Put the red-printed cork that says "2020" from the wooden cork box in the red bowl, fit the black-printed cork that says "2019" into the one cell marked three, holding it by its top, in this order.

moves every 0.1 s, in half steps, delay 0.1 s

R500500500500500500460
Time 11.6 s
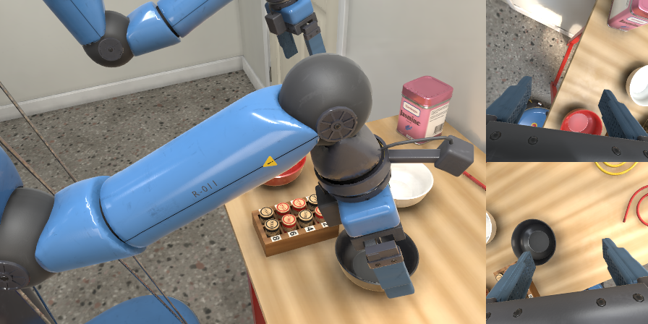C539 R534603331535593505497507400094e439577323 L526604455529596502546488412094e436574436

R497502508500502498460
R492504523498506498460
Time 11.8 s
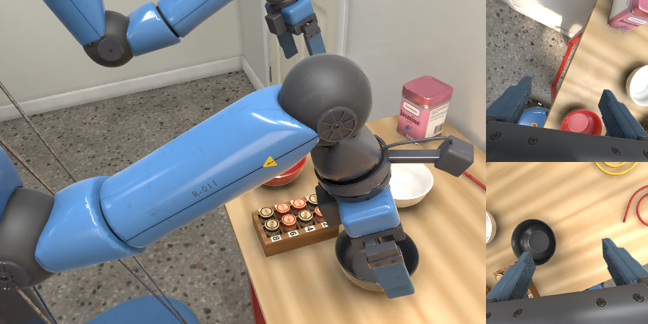C539 R534604331535593505496507400094e439577323 L526604455529596502546488412094e436574436

R484510546497512495500
R477516569495516491460
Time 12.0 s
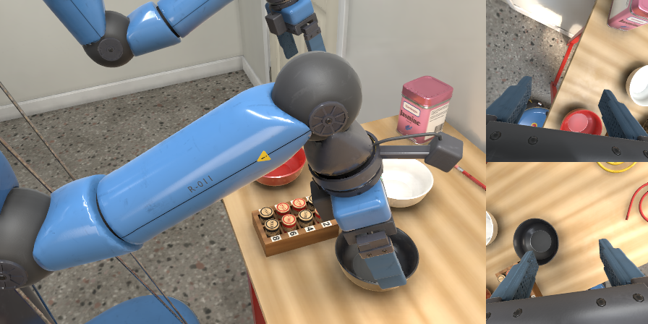C539 R533604335537593503493506400078e437577323 L526604455529596503546488412094e436574436

R470520584494520487461
R471518593492522487500
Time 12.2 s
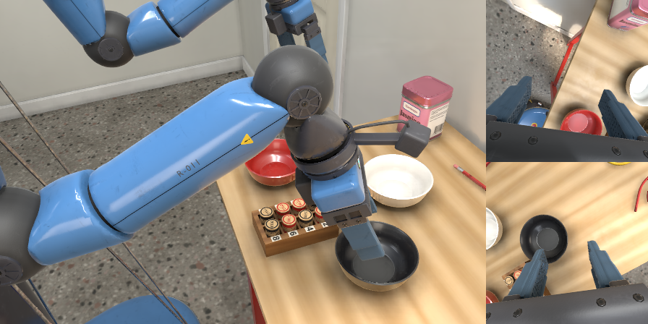C539 R530607343540592498487504401054e434578325 L526604455529596503547488412094e436574436

R469520592492524487500
R469522592494524487500
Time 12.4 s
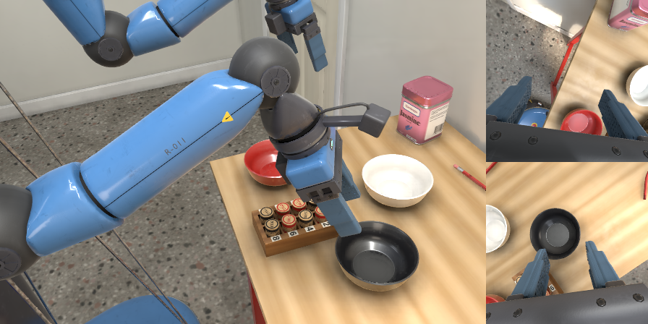C539 R526609354545589491478502402044e431578327 L526604455529596503547488412094e436574436

R469522592496522487500
R471520593494522487500
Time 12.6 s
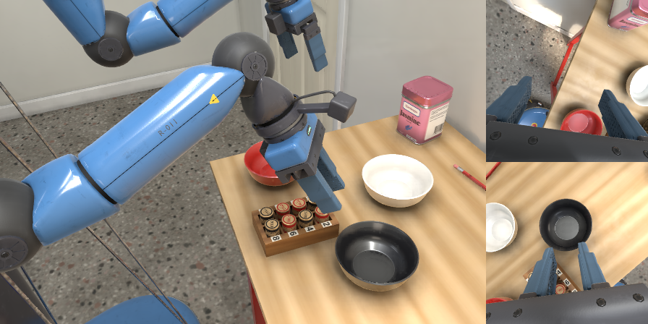C539 R523611364548586485469501405032e429578329 L526604455529596503547488412094e436574436

R469520590494522489500
R469520588496522489500
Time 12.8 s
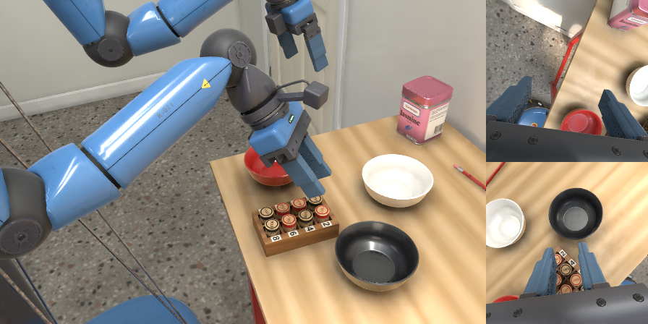C539 R520614374551583478461500408032e430578333 L526604455529596503547489412094e436574436

R474516571495518491500
R482510548497512493500
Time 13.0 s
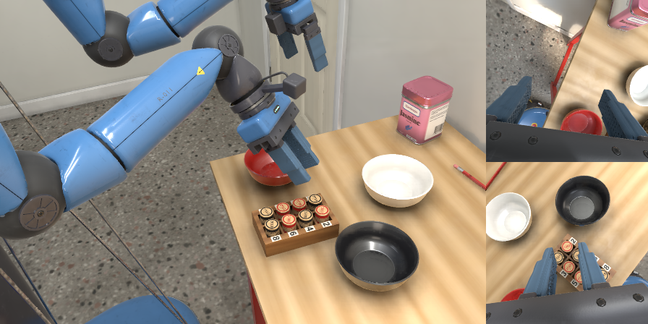C539 R516616383552581473454500411032e432577339 L526604455529596503547488412094e436574436

R490506525501506496500
R497502508
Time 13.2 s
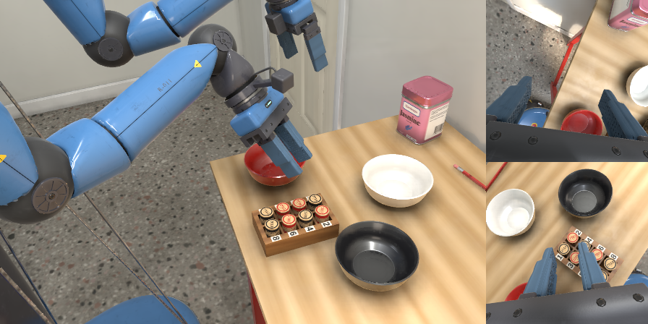C539 R515617388553579470450500413032e434575343 L526604455529596502547488412094e436574436

hold
R500500500500500502500
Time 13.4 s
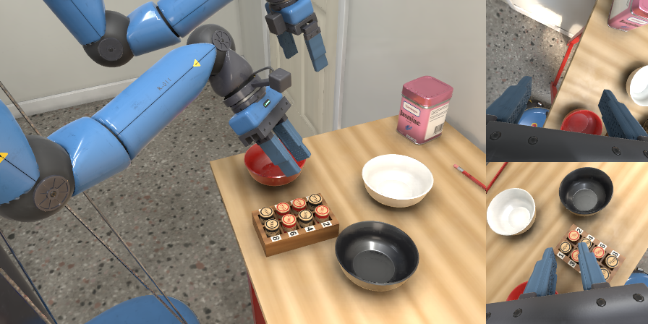C539 R515617388553579470450501413032e434575343 L526604455529596502546488412094e436574436

hold
hold
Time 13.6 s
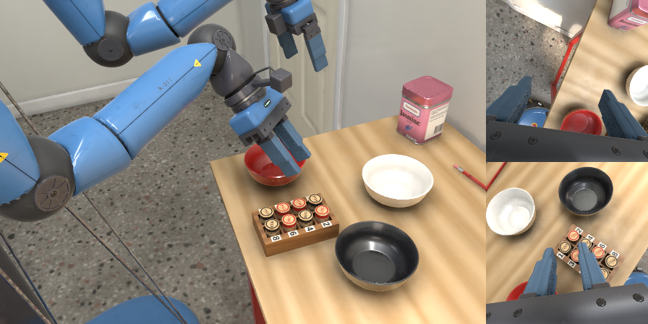C539 R515617388553579470450500413032e434575344 L526604455529596503546488412094e436574436

R501510496
R502524490
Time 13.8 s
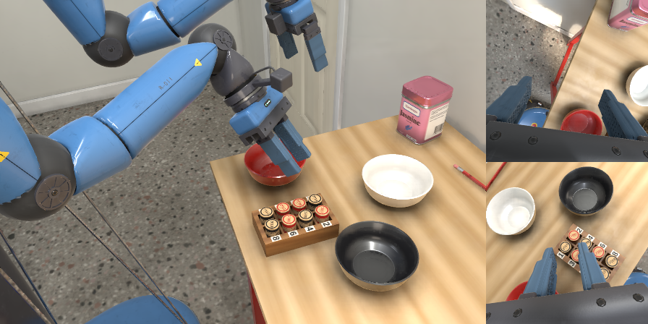C539 R515617388553579470450500413032e434575344 L526604455529596502547488412094e436574436

R502540486
R503550482
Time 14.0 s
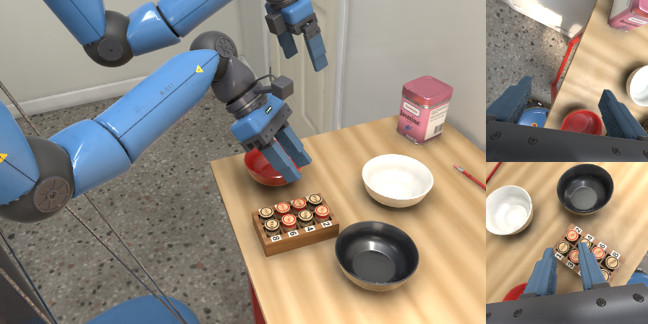C539 R515621387552579469450500413032e434575343 L526604455529596502547488412094e436574436

R503550484
R504542490
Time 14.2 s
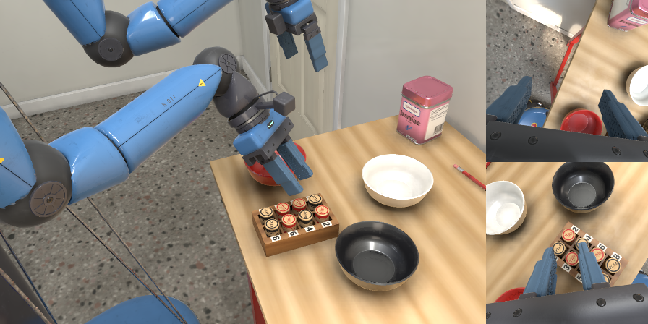C539 R515627385552579469450500414032e433576342 L526604455529596502546488412094e436574436

R501532494
R500526498
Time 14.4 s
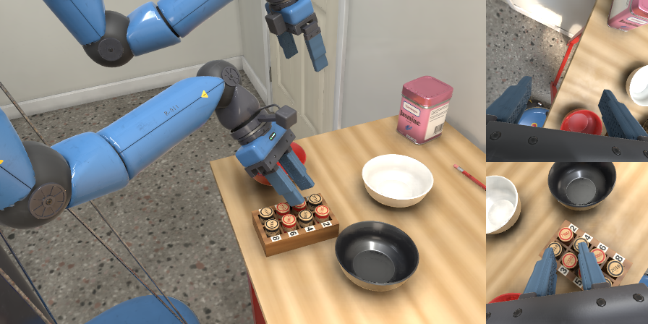C539 R516631384552579469450500414032e433576342 L526604455529596502546488412094e436574436

R500520500
R500512500
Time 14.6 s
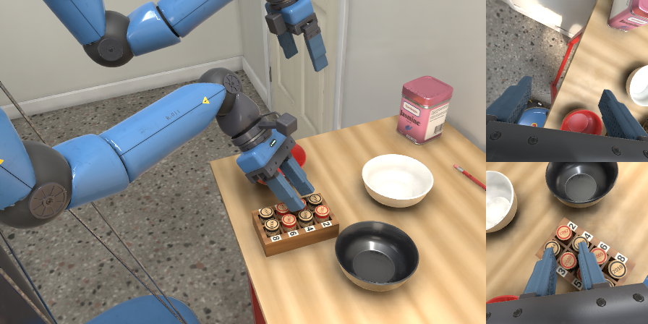C539 R516634384552579469450500414032e433576342 L526604455529596502547488412094e436574436

hold
hold
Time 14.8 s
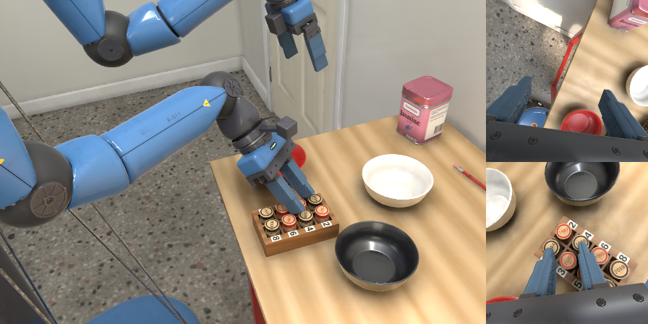C539 R516635384553579469450500413032e434576342 L526604455529596502547488412094e436574436

R500500500500502500482
hold
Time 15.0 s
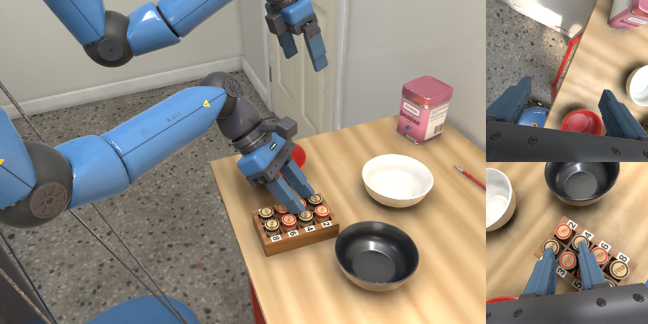C539 R516635384552579469450500414032e434576342 L526604455529596502546488412094e436574436

hold
hold
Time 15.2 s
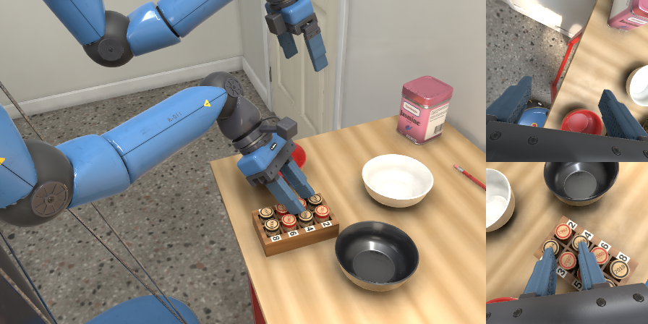C539 R516635384552579469449500414031e434576342 L526604455529596502546488412094e436574436

hold
hold
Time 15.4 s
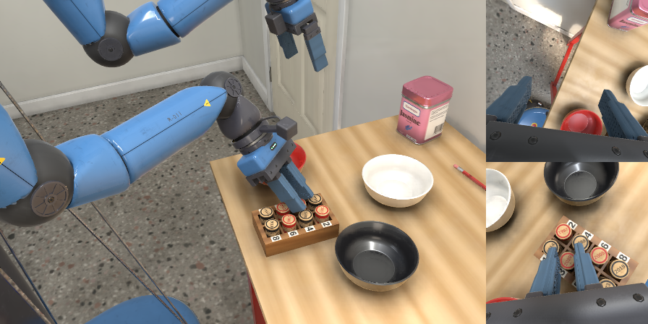C539 R516635384552579469449500414023e434576342 L526604455529596502547488412094e436574436

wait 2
R498486500
R498474500
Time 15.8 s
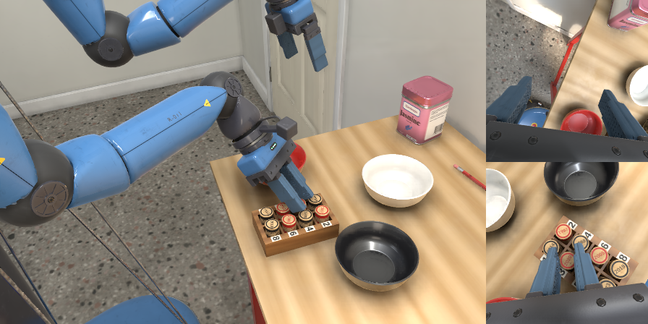C539 R516635384552579469449500414023e434576342 L526604455529596502546488412094e436574436

R500464500
R500458500
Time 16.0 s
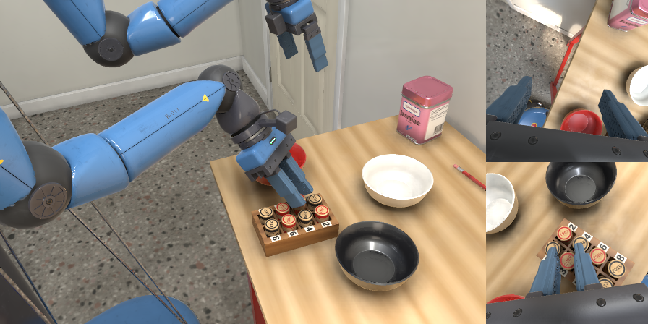C539 R515631384552579469449500414023e433576341 L526604455529596502546488412094e436574436

R500452500
R500450502500498500500
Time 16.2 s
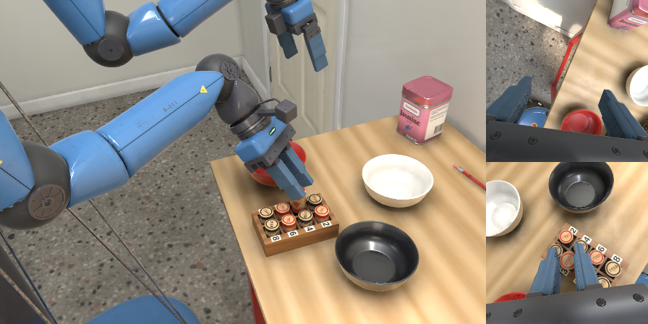C539 R516626384552580469449500414023e433576341 L526604455529596502546488412094e436574436

R498456510500494500500
R495466519500490500500
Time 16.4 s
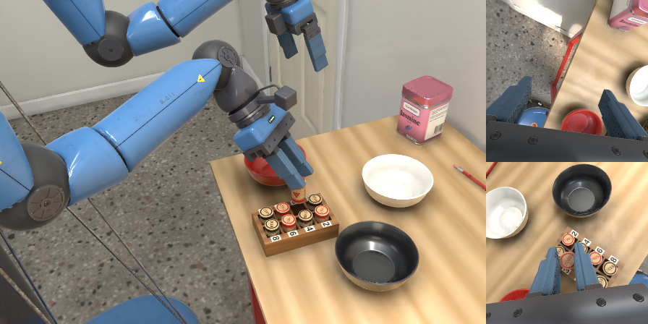C539 R516621384553580470450500413023e433576341 L526604455529596502546488412094e436574436

R493480529500480500500
R494492538498470500500
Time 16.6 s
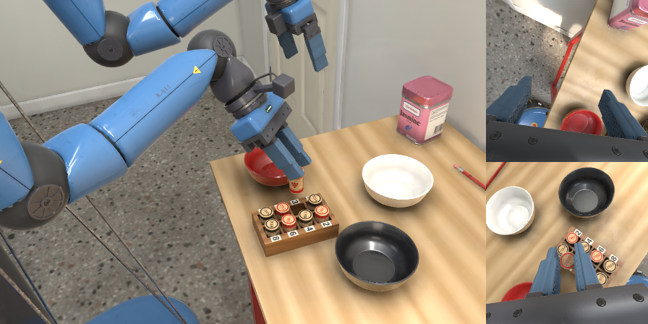C539 R515617387554580473455500411023e433576341 L526604455529596502546488412094e436574436

R491500543500466500500
R490504549500466500500
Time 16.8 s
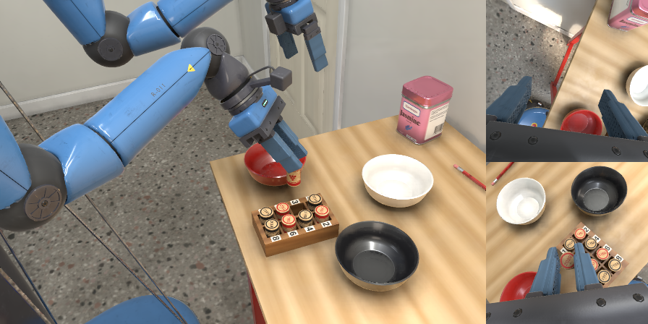C539 R514617391557579479466499406023e432576341 L526604455529596502547488412094e436574436

R490504549500466500500
R490504549500466500500
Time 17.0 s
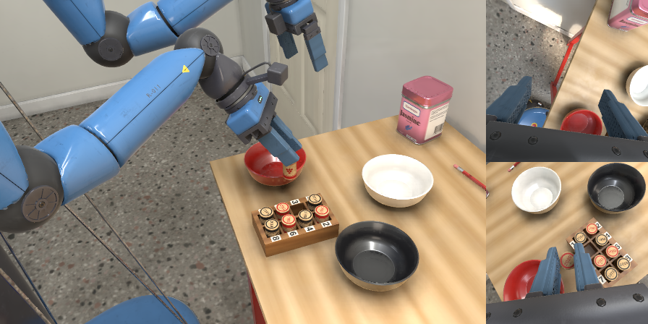C539 R513618397559579486479499402023e431576341 L526604455529596502547488412094e436574436

R488506549500466500500
R488506549500466500500
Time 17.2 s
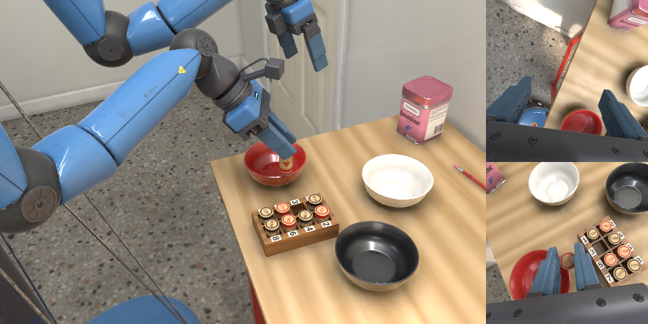C539 R512618402561579494492499400023e430576341 L526604455529596502547488412094e436574436

R488506551502464500500
R488504549502464500500
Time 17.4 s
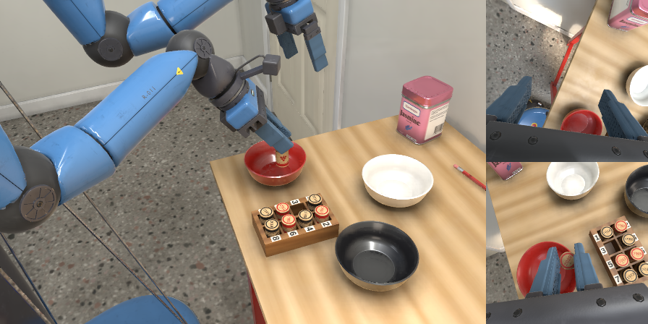C539 R510619408561579502505499400023e430577341 L526604455529596502547488412094e436574436

R486504546500466500500
R487504544500470500500
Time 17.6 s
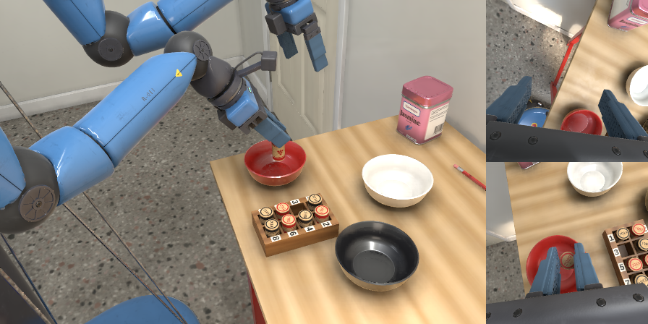C539 R509619413560579511519499402023e429577341 L526604455529596502546488412094e436574436

R491504533500478500500
R494502521500486500500
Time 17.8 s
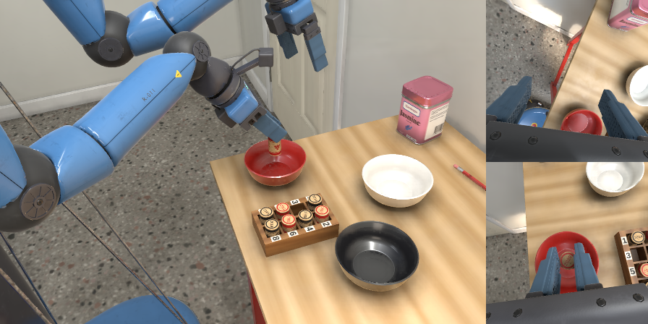C539 R508620418558579517529499404023e429576341 L526604455529596502547488412094e436574436

R498500510500492500500
hold
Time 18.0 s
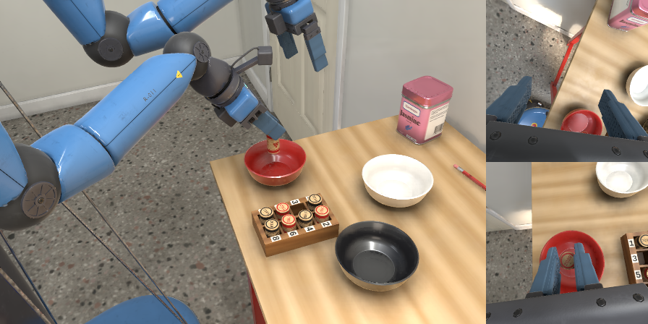C539 R507620420558579519533499406023e429576342 L526604455529596502547488412094e436574436

hold
hold
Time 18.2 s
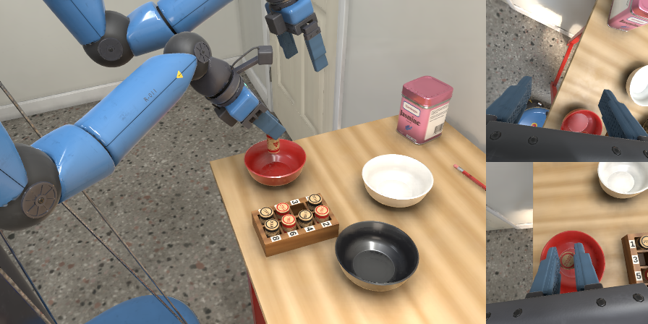C539 R507620420557579520534499406023e430576342 L526604455529596502547488412094e436574436

R500516500
R500534500
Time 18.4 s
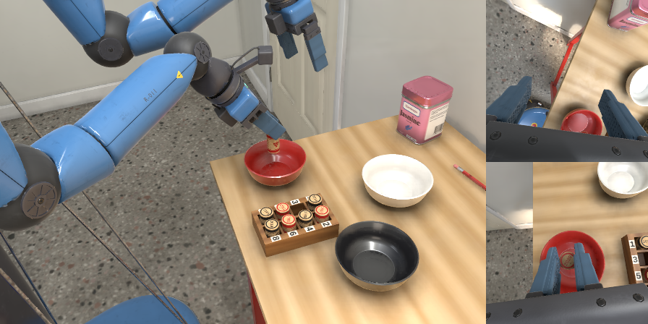C539 R507620420557579520534499406023e430576342 L526604455529596502546488412094e436574436

R500548500
R500554500502500500500
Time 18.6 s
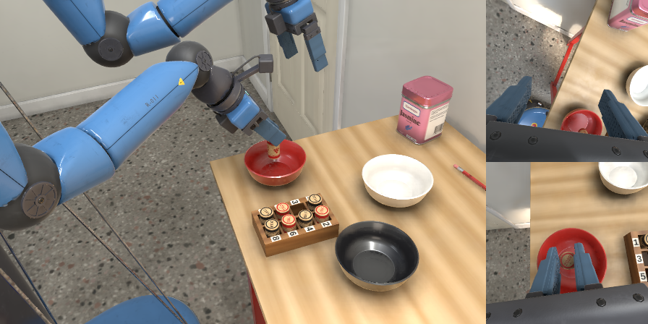C539 R507625420557579520534499406023e430576342 L526604455529596502547488412094e436574436

R498544500
R498528500
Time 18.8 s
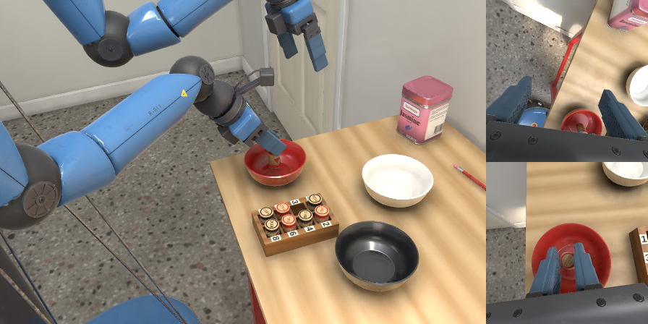C539 R507631420557580520533500406023e430576342 L526604455529596502547488412094e436574436

R498516500
R500510500500500500510
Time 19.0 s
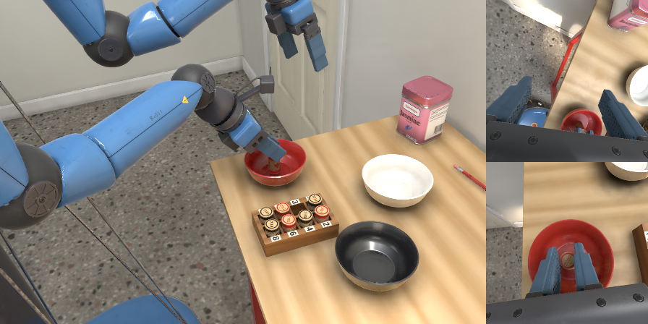C539 R507634420557579520533500406023e430576342 L526604455529596502546488412094e436574436

hold
hold
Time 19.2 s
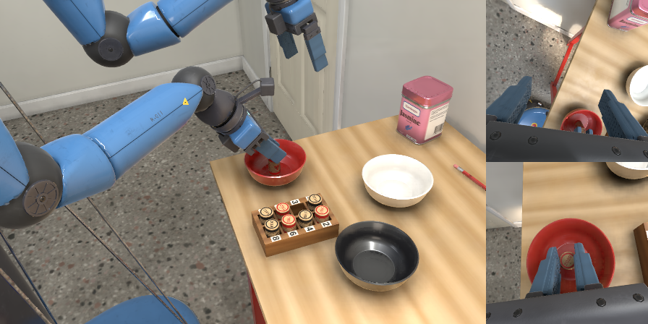C539 R507635420557579520533500406023e430576342 L526604455529596502546488412094e436574436

hold
hold
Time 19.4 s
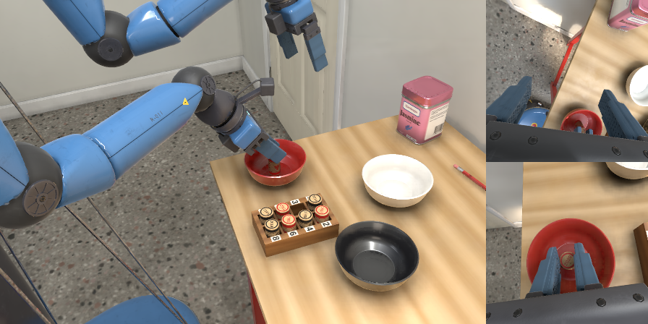C539 R507635420557579520533500406025e430576342 L526604455529596502546488412094e436574436

hold
hold
hold
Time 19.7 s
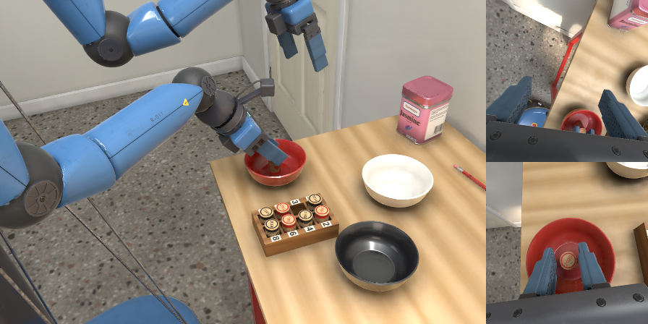C539 R507635420557579520533500406033e430576342 L526604455529596502547488412094e436574436

hold
R500486500
R500470498
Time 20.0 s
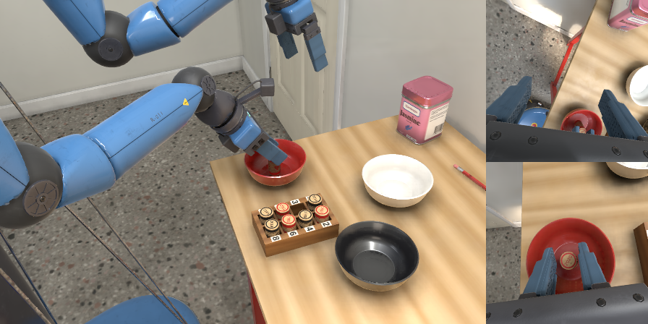C539 R507635420557579520533500406033e430576342 L526604455529596502546488412094e436574436

R498452489500502502500
R496444477500506502500
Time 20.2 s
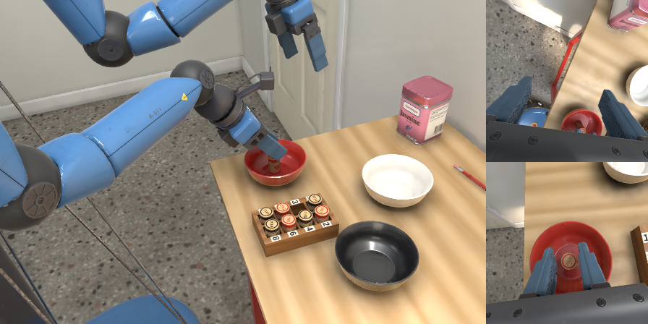C539 R507630419557580520533500406033e430576342 L526604455529596502546488412094e436574436

R494458465501518504500
R491478454500530510500
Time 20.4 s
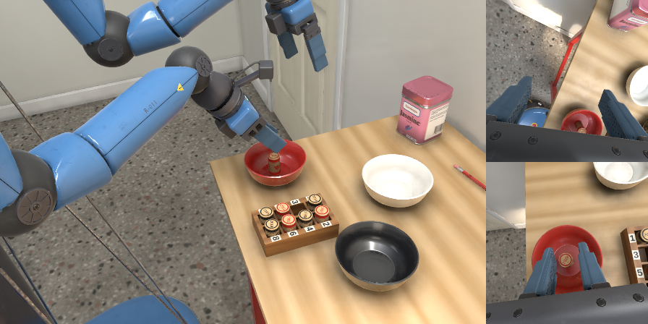C539 R507624416557580518530500405033e429577340 L526604455529596502546488412094e436574436

R490490448500534510500
R489498442500536510500
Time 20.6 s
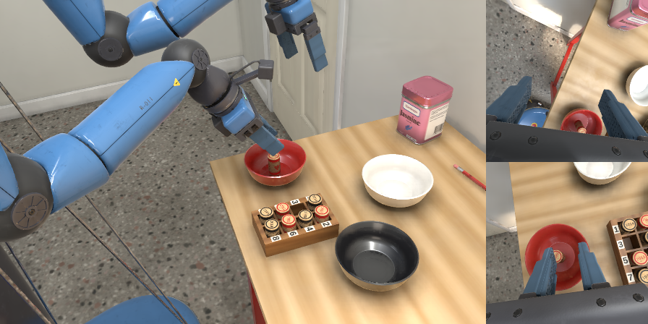C539 R506622411555582512518502402033e428577339 L526604455529596502546488412094e436574436

R488502437500536512500
R488500437500534512500
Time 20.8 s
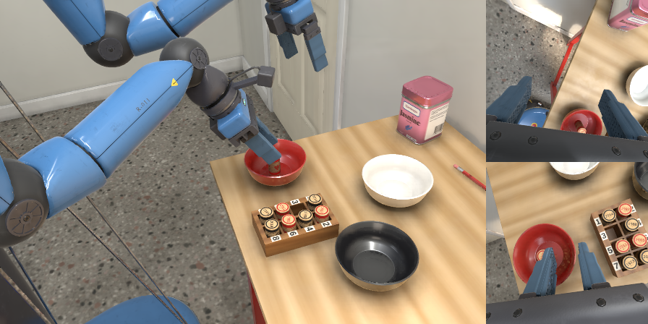C539 R504622404553585504504503400033e427578337 L526604455529596502546488412094e436574436

R488500437500536510500
R488500439500536510500
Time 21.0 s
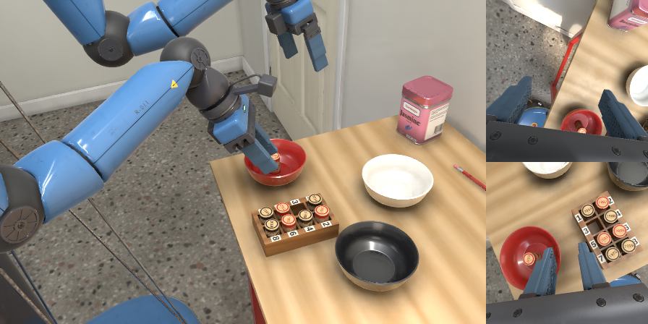C539 R503622397549587498491503400033e426578335 L526604455529596502546488412094e436574436

R488500439500534510500
R486500439500534512500
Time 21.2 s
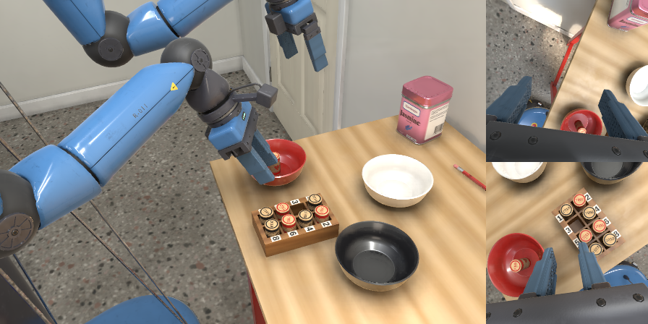C539 R502622391545589492477503403033e426578333 L526604455529596502546488412094e436574436

R485500441500534512500
R487500445500532510500
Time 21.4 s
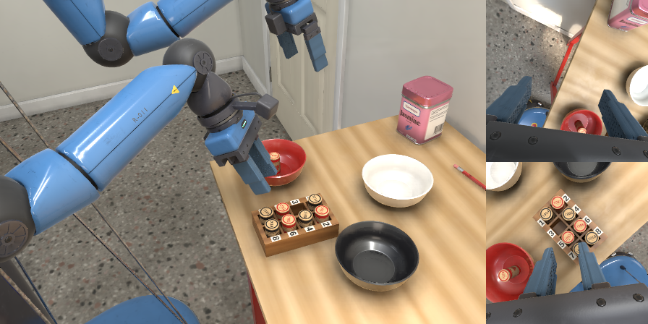C539 R500622384540591487465502406033e425579332 L526604455529596502546488412094e436574436

R491500458501526506500
R492500472501516504500
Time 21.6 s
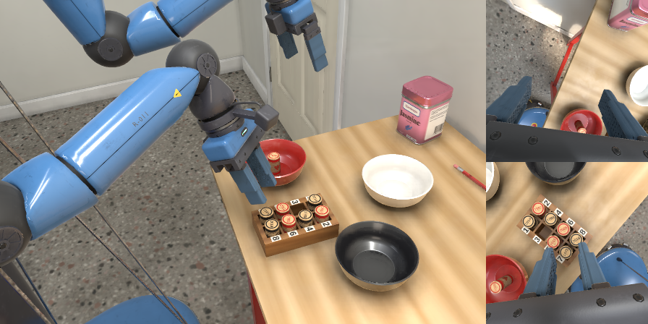C539 R499623378535592483454501411033e425579330 L526604455529596502546488412094e436574436

R496500485499508504500
hold
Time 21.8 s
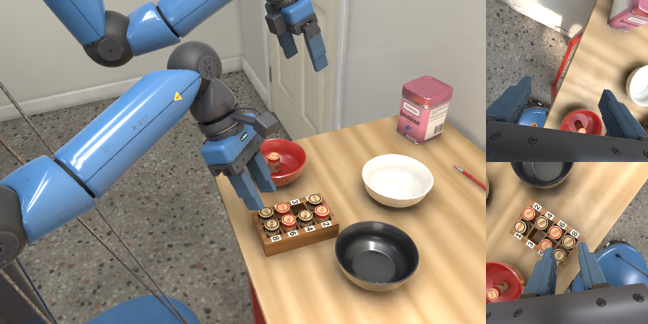C539 R498623376533593482450501414033e424579329 L526604455529596502546488412094e436574436

hold
hold
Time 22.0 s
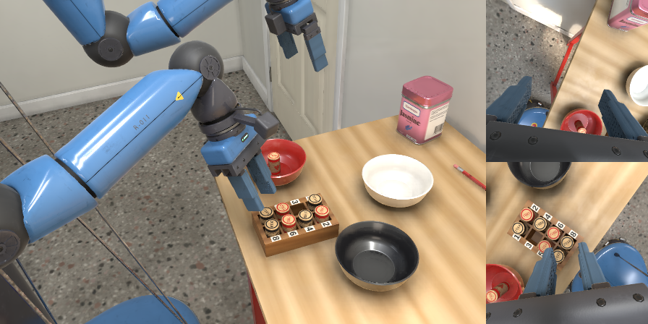C539 R498623375532593481449500414033e424579330 L526604455529596502546488412094e436574436

R505510497
R511522494
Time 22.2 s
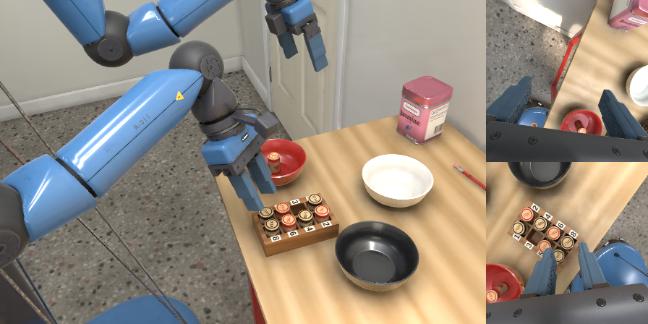C539 R498623375532593481449500414033e424579330 L526604455529596502547488412094e436574436

R518532491
R520536489
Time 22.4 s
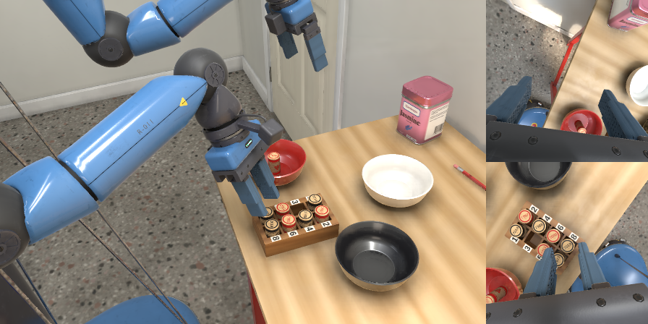C539 R500626375532593481449500414033e425579330 L526604455529596502546488412094e436574436

R513532492
R507524495
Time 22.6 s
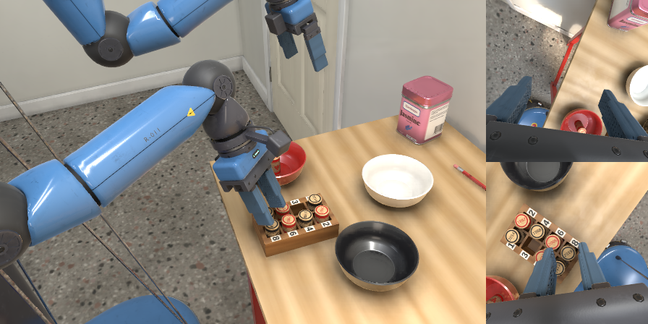C539 R502630373532593481449500414033e425579330 L526604455529596502546488412094e436574436

R502520498
R500520500
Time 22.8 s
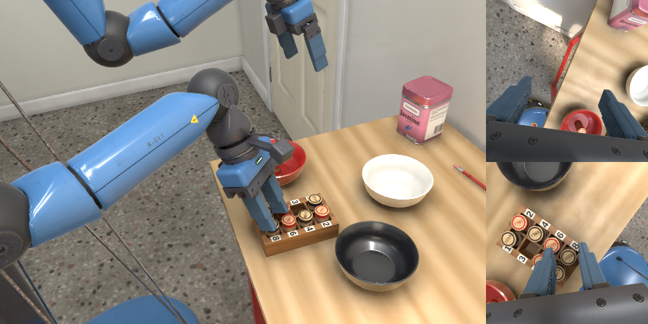C539 R503633373532593481449500414033e425579330 L526604455529596502547488412094e436574436

R500514500
R500506500
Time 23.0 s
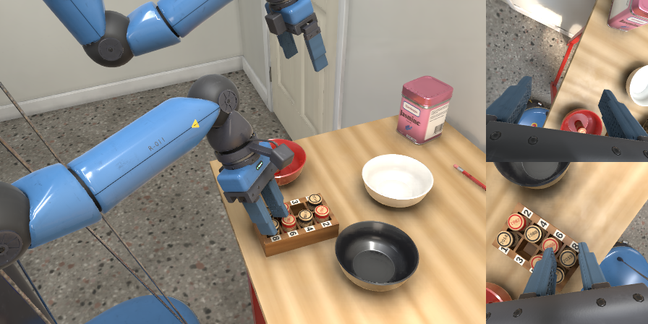C539 R503635373532593481449500414033e425579330 L526604455529596502546488412094e436574436

hold
hold
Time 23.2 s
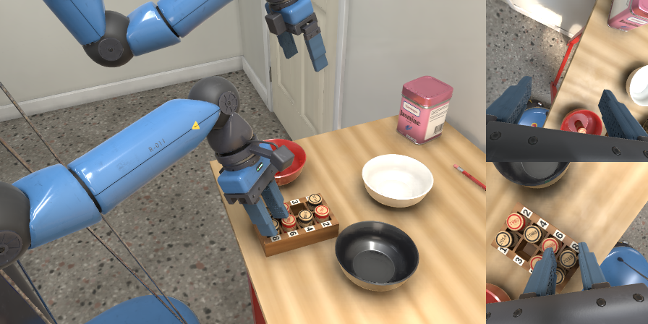C539 R503635373532593481449500414033e425579330 L526604455529596502546488412094e436574436

R498500500500500498481
hold
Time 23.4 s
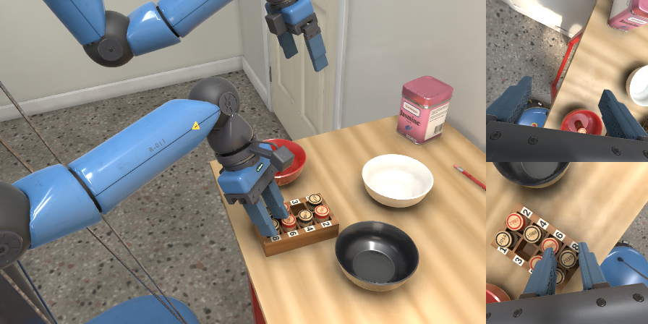C539 R503635373532593481449500414033e425579330 L526604455529596502546488412094e436574436

R500500500500500500500
hold
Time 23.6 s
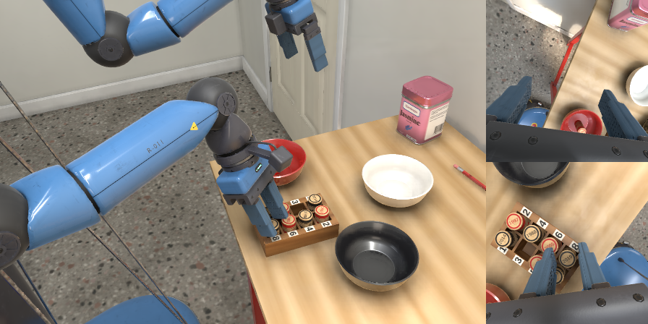C539 R502635373533593481449500414033e425579329 L526604455529596502546488412094e436574436

hold
hold
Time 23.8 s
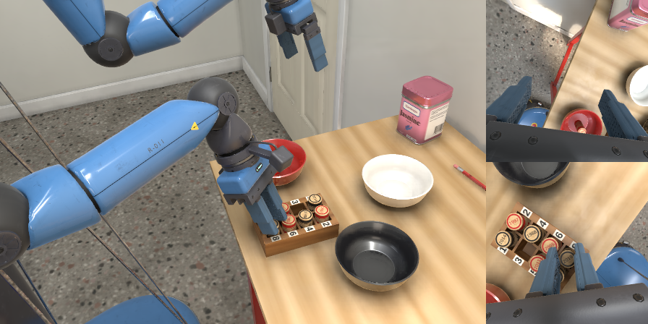C539 R503635373532593481449500414023e425579330 L526604455529596502546488412094e436574436

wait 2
R500486500
R500472500
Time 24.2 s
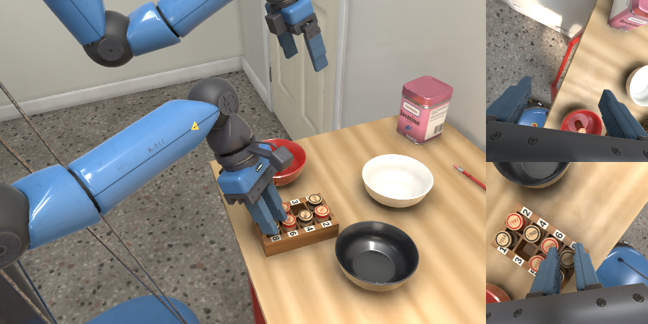C539 R503635373532593481449500414023e425579330 L526604455529596502546488412094e436574436

R498462500
R498454500
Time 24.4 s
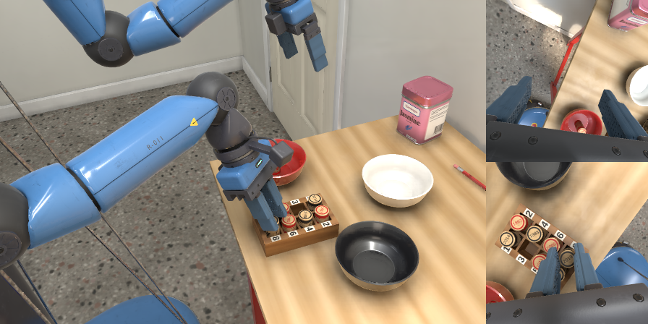C539 R503632373532593481449500414023e425579330 L526604455529596502547488412094e436574436

R502448500
R507450505
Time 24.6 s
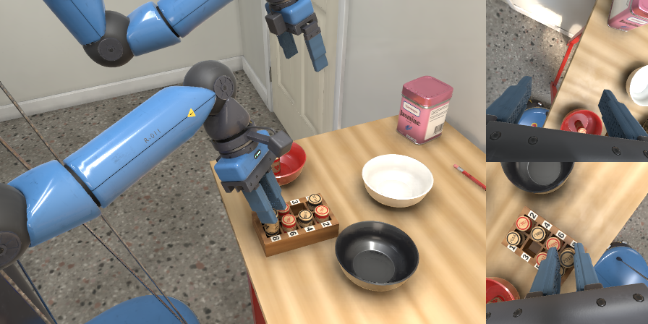C539 R502627373533593481449500414023e425579330 L526604455529596502547488412094e436574436

R525462520
R543478537
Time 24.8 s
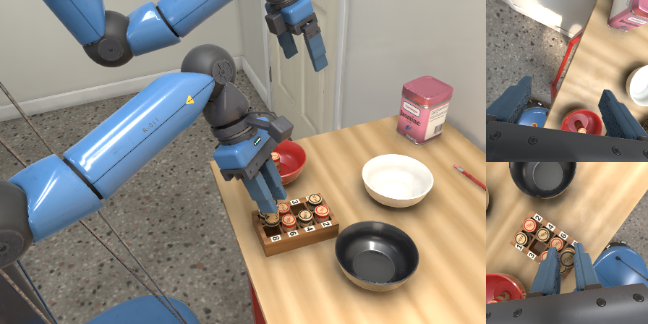C539 R503622373533593481449500414023e426579331 L526604455529596502546488412094e436574436

R549494545
R548504544
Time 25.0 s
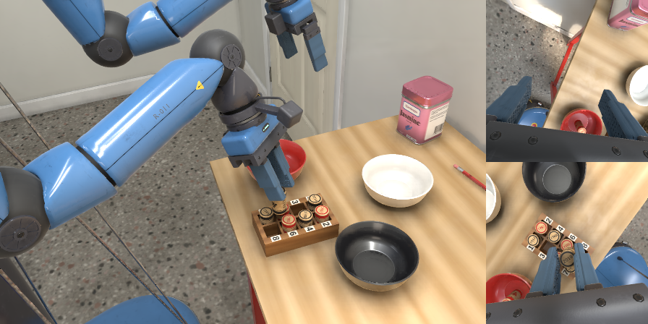C539 R508619377532593481449500414023e431577335 L526604455529596503546488412094e436574436

R534516530
R514522512
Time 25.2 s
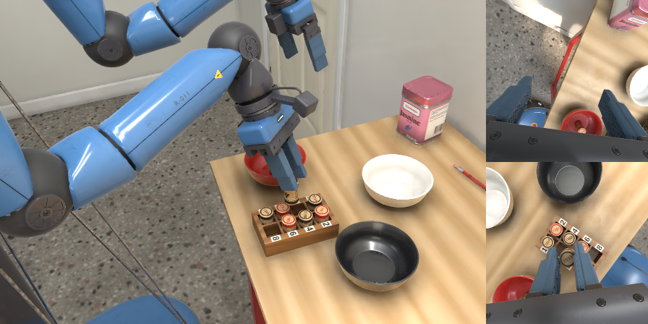C539 R513620382532593481449500414023e436576340 L526604455529596502547488412094e436574436

R502514502
hold
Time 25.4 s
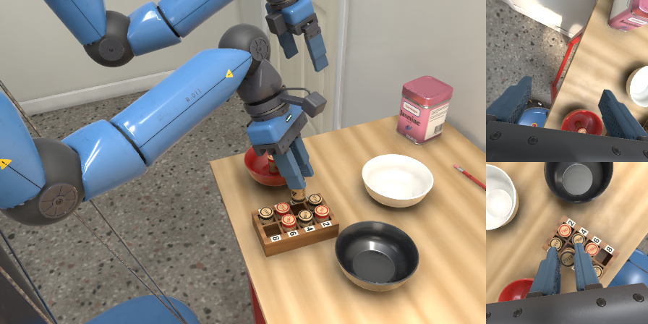C539 R515622384532593481449500414023e438575341 L526604455528596502547488412094e436574436

R500500500
hold
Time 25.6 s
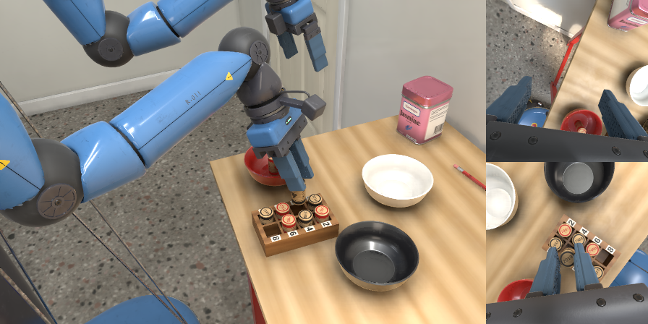C539 R515623384532593481449500414023e438575341 L526604455529596502546488412094e436574436

hold
R500508500
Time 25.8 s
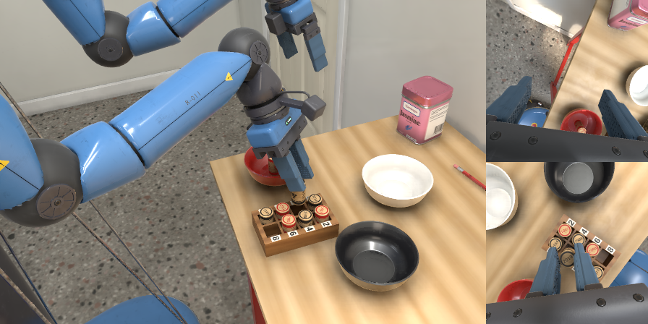C539 R515623384532593481449500414023e438575341 L526604455529596502546488412094e436574436

R500516500500498500500
R498520500
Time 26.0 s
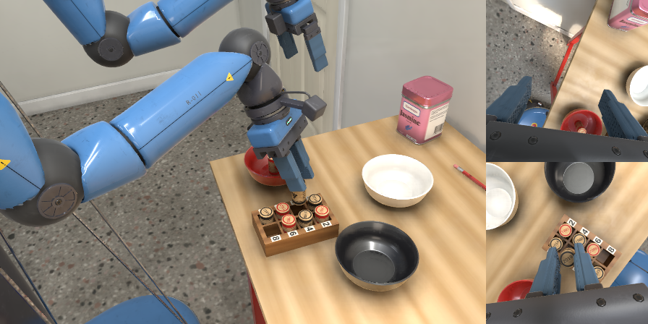C539 R515624384532593481449500414023e438575341 L526604455529596502547488412094e436574436

R498520500
R500516500
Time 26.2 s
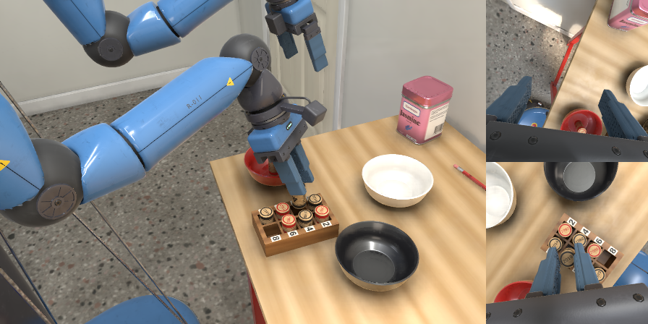C539 R515626384532593481450500413023e437575341 L526604455529596502547488412094e436574436

R500514500
R500516500
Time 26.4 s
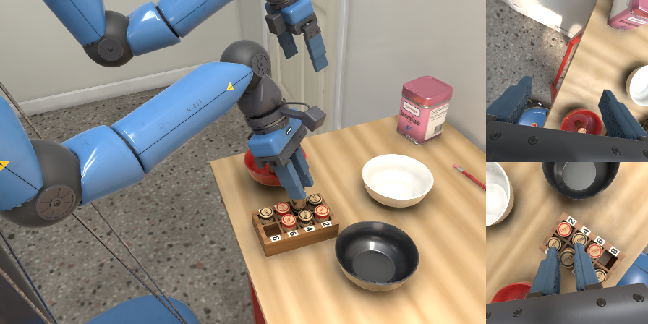C539 R515628384533593481450500413023e437575341 L526604455529596502546488412094e436574436

R500518500
R498522500
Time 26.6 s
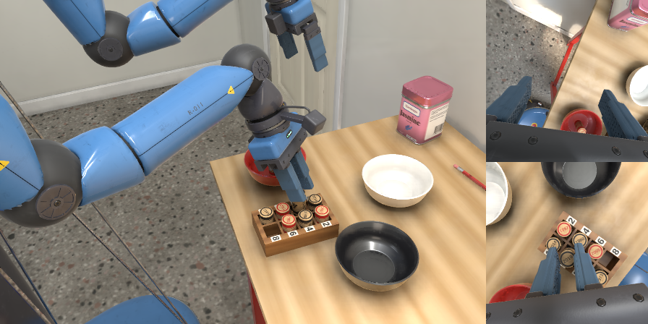C539 R515630384533593481450500413023e437575341 L526604455529596502546488412094e436574436

R500524500
R500520500
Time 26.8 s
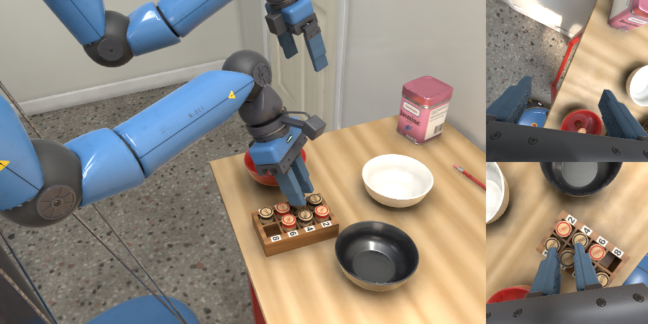C539 R515632384532593481450500413023e437575341 L526604455529596502546488412094e436574436

R500512500
R500506500
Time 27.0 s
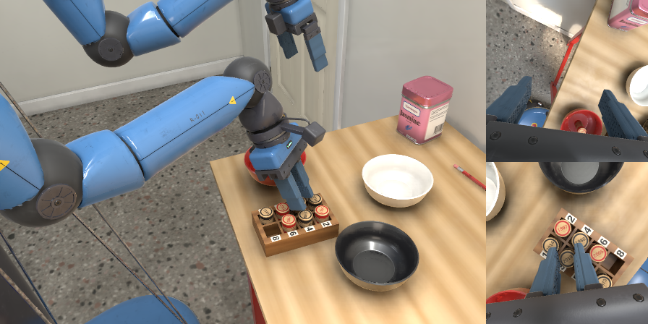C539 R515635384532593481450500413023e438575341 L526604455529596502546488412094e436574436

R498502500
hold
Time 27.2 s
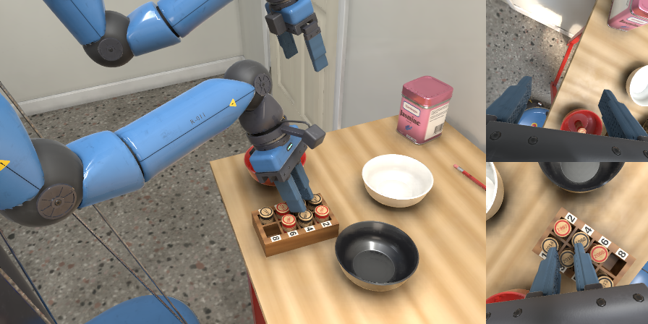C539 R515635384533593481450500413023e438575341 L526604455529596502546488412094e436574436

hold
R500500500500500502510
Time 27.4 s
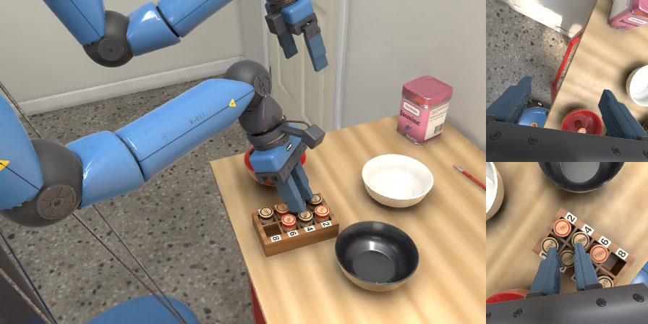C539 R515635384533593481450500413023e437575341 L526604455529596502546488412094e436574436

hold
hold
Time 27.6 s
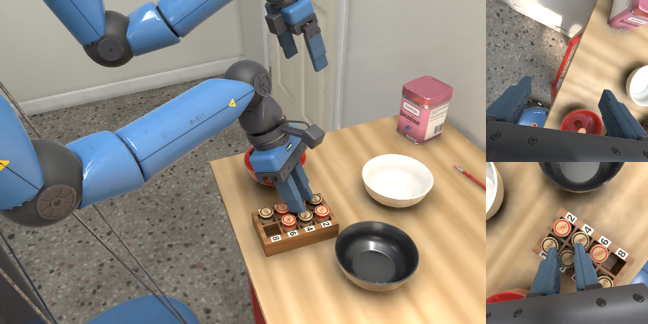C539 R515635384532593481450500413023e438575341 L526604455529596502546488412094e436574436

hold
R500498500
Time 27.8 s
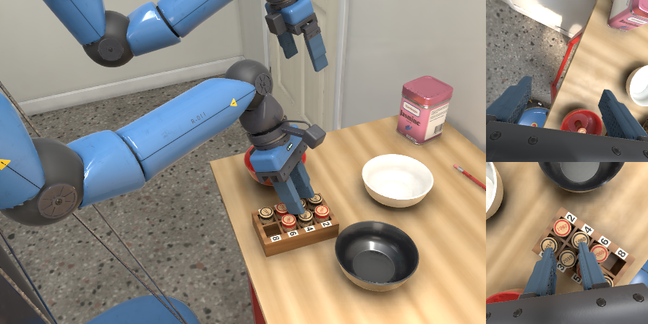C539 R515635384532593481450500413032e438575341 L526604455529596502546488412094e436574436

R500490500
R500480500
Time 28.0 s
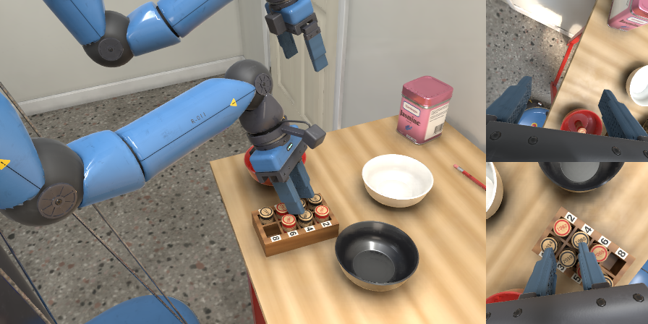C539 R515635384532593481450500413033e438575341 L526604455529596502546488412094e436574436

R500468500
R496456501500500500540
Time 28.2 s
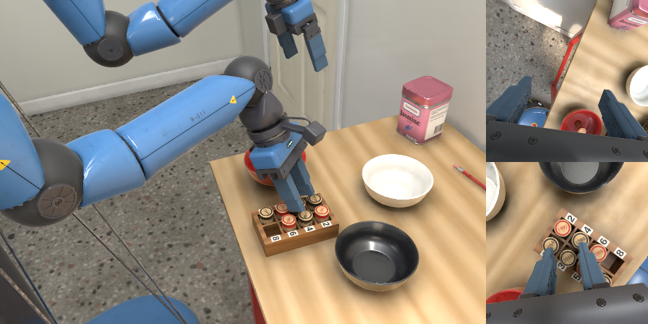C539 R515633384532593481450500413033e438575341 L526604455529596502547488412094e436574436

R489436506500500500540
R482422511498500500540
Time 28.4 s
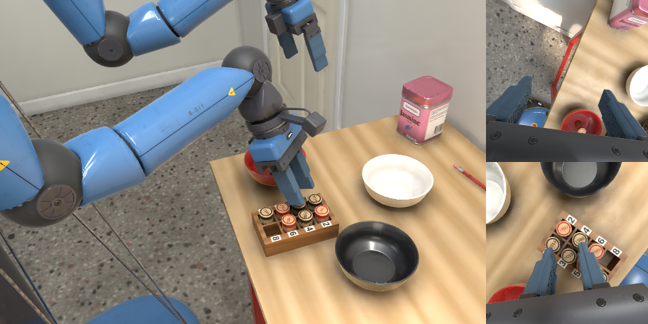C539 R515629384532593481450500413033e437575341 L526604455529596502546488412094e436574436

R478418513498500500540
R475424514500500500540
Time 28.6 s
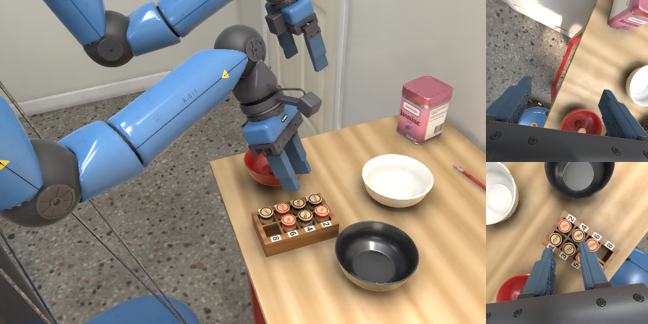C539 R513620385532593481450500413042e437575341 L526604455529596502546488412094e436574436

R482444511500500500537
R489466506
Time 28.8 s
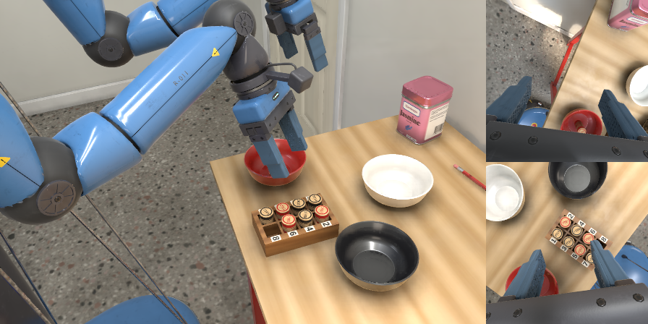C539 R510611387533593481450500413071e437575342 L526604455529596502546488412094e436574436

R495484503
hold
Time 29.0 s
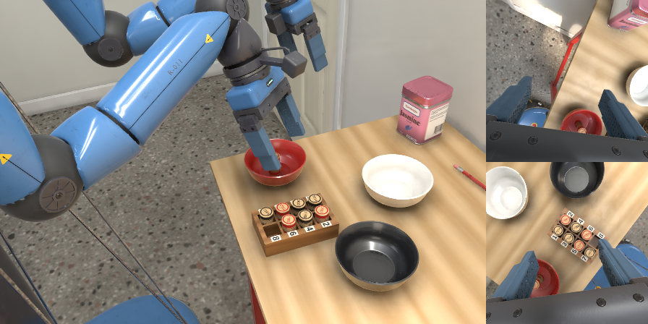C539 R509607388533593481450500413091e437575343 L526604455529596502546488412094e436574436

R500498500
hold
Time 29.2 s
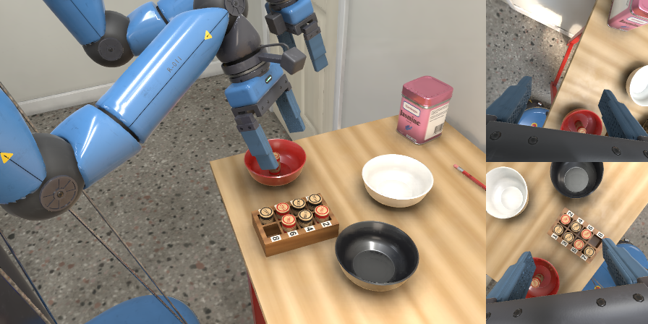C539 R509607388532593481450500413094e437575343 L526604455529596502546488412094e436574436

hold
hold
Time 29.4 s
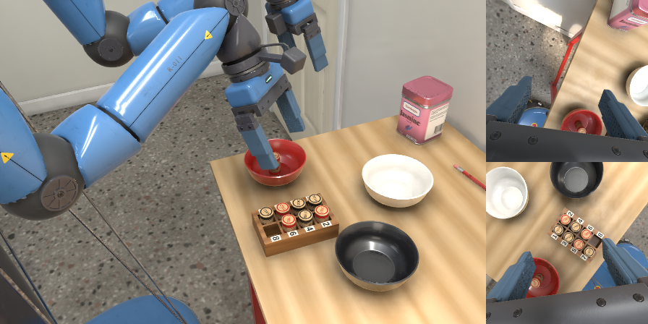C539 R509607388532593481450500413094e437575343 L526604455529596502546488412094e436574436

hold
hold
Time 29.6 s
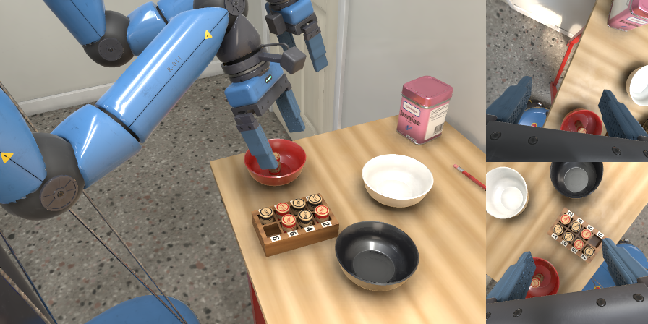C539 R509607388532593481450500413094e437575343 L526604455529596502546488412094e436574436

hold
R500500500
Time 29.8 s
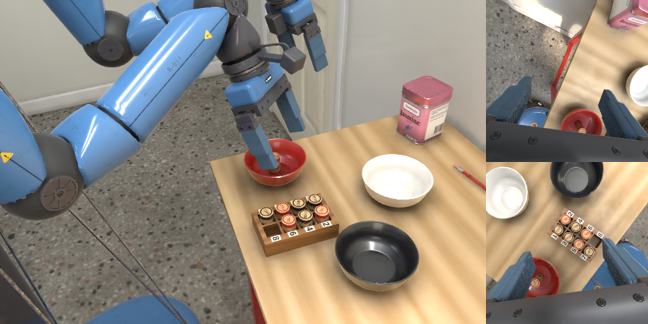C539 R509607388532593481450500413094e437575343 L526604455529596502546488412094e436574436

done
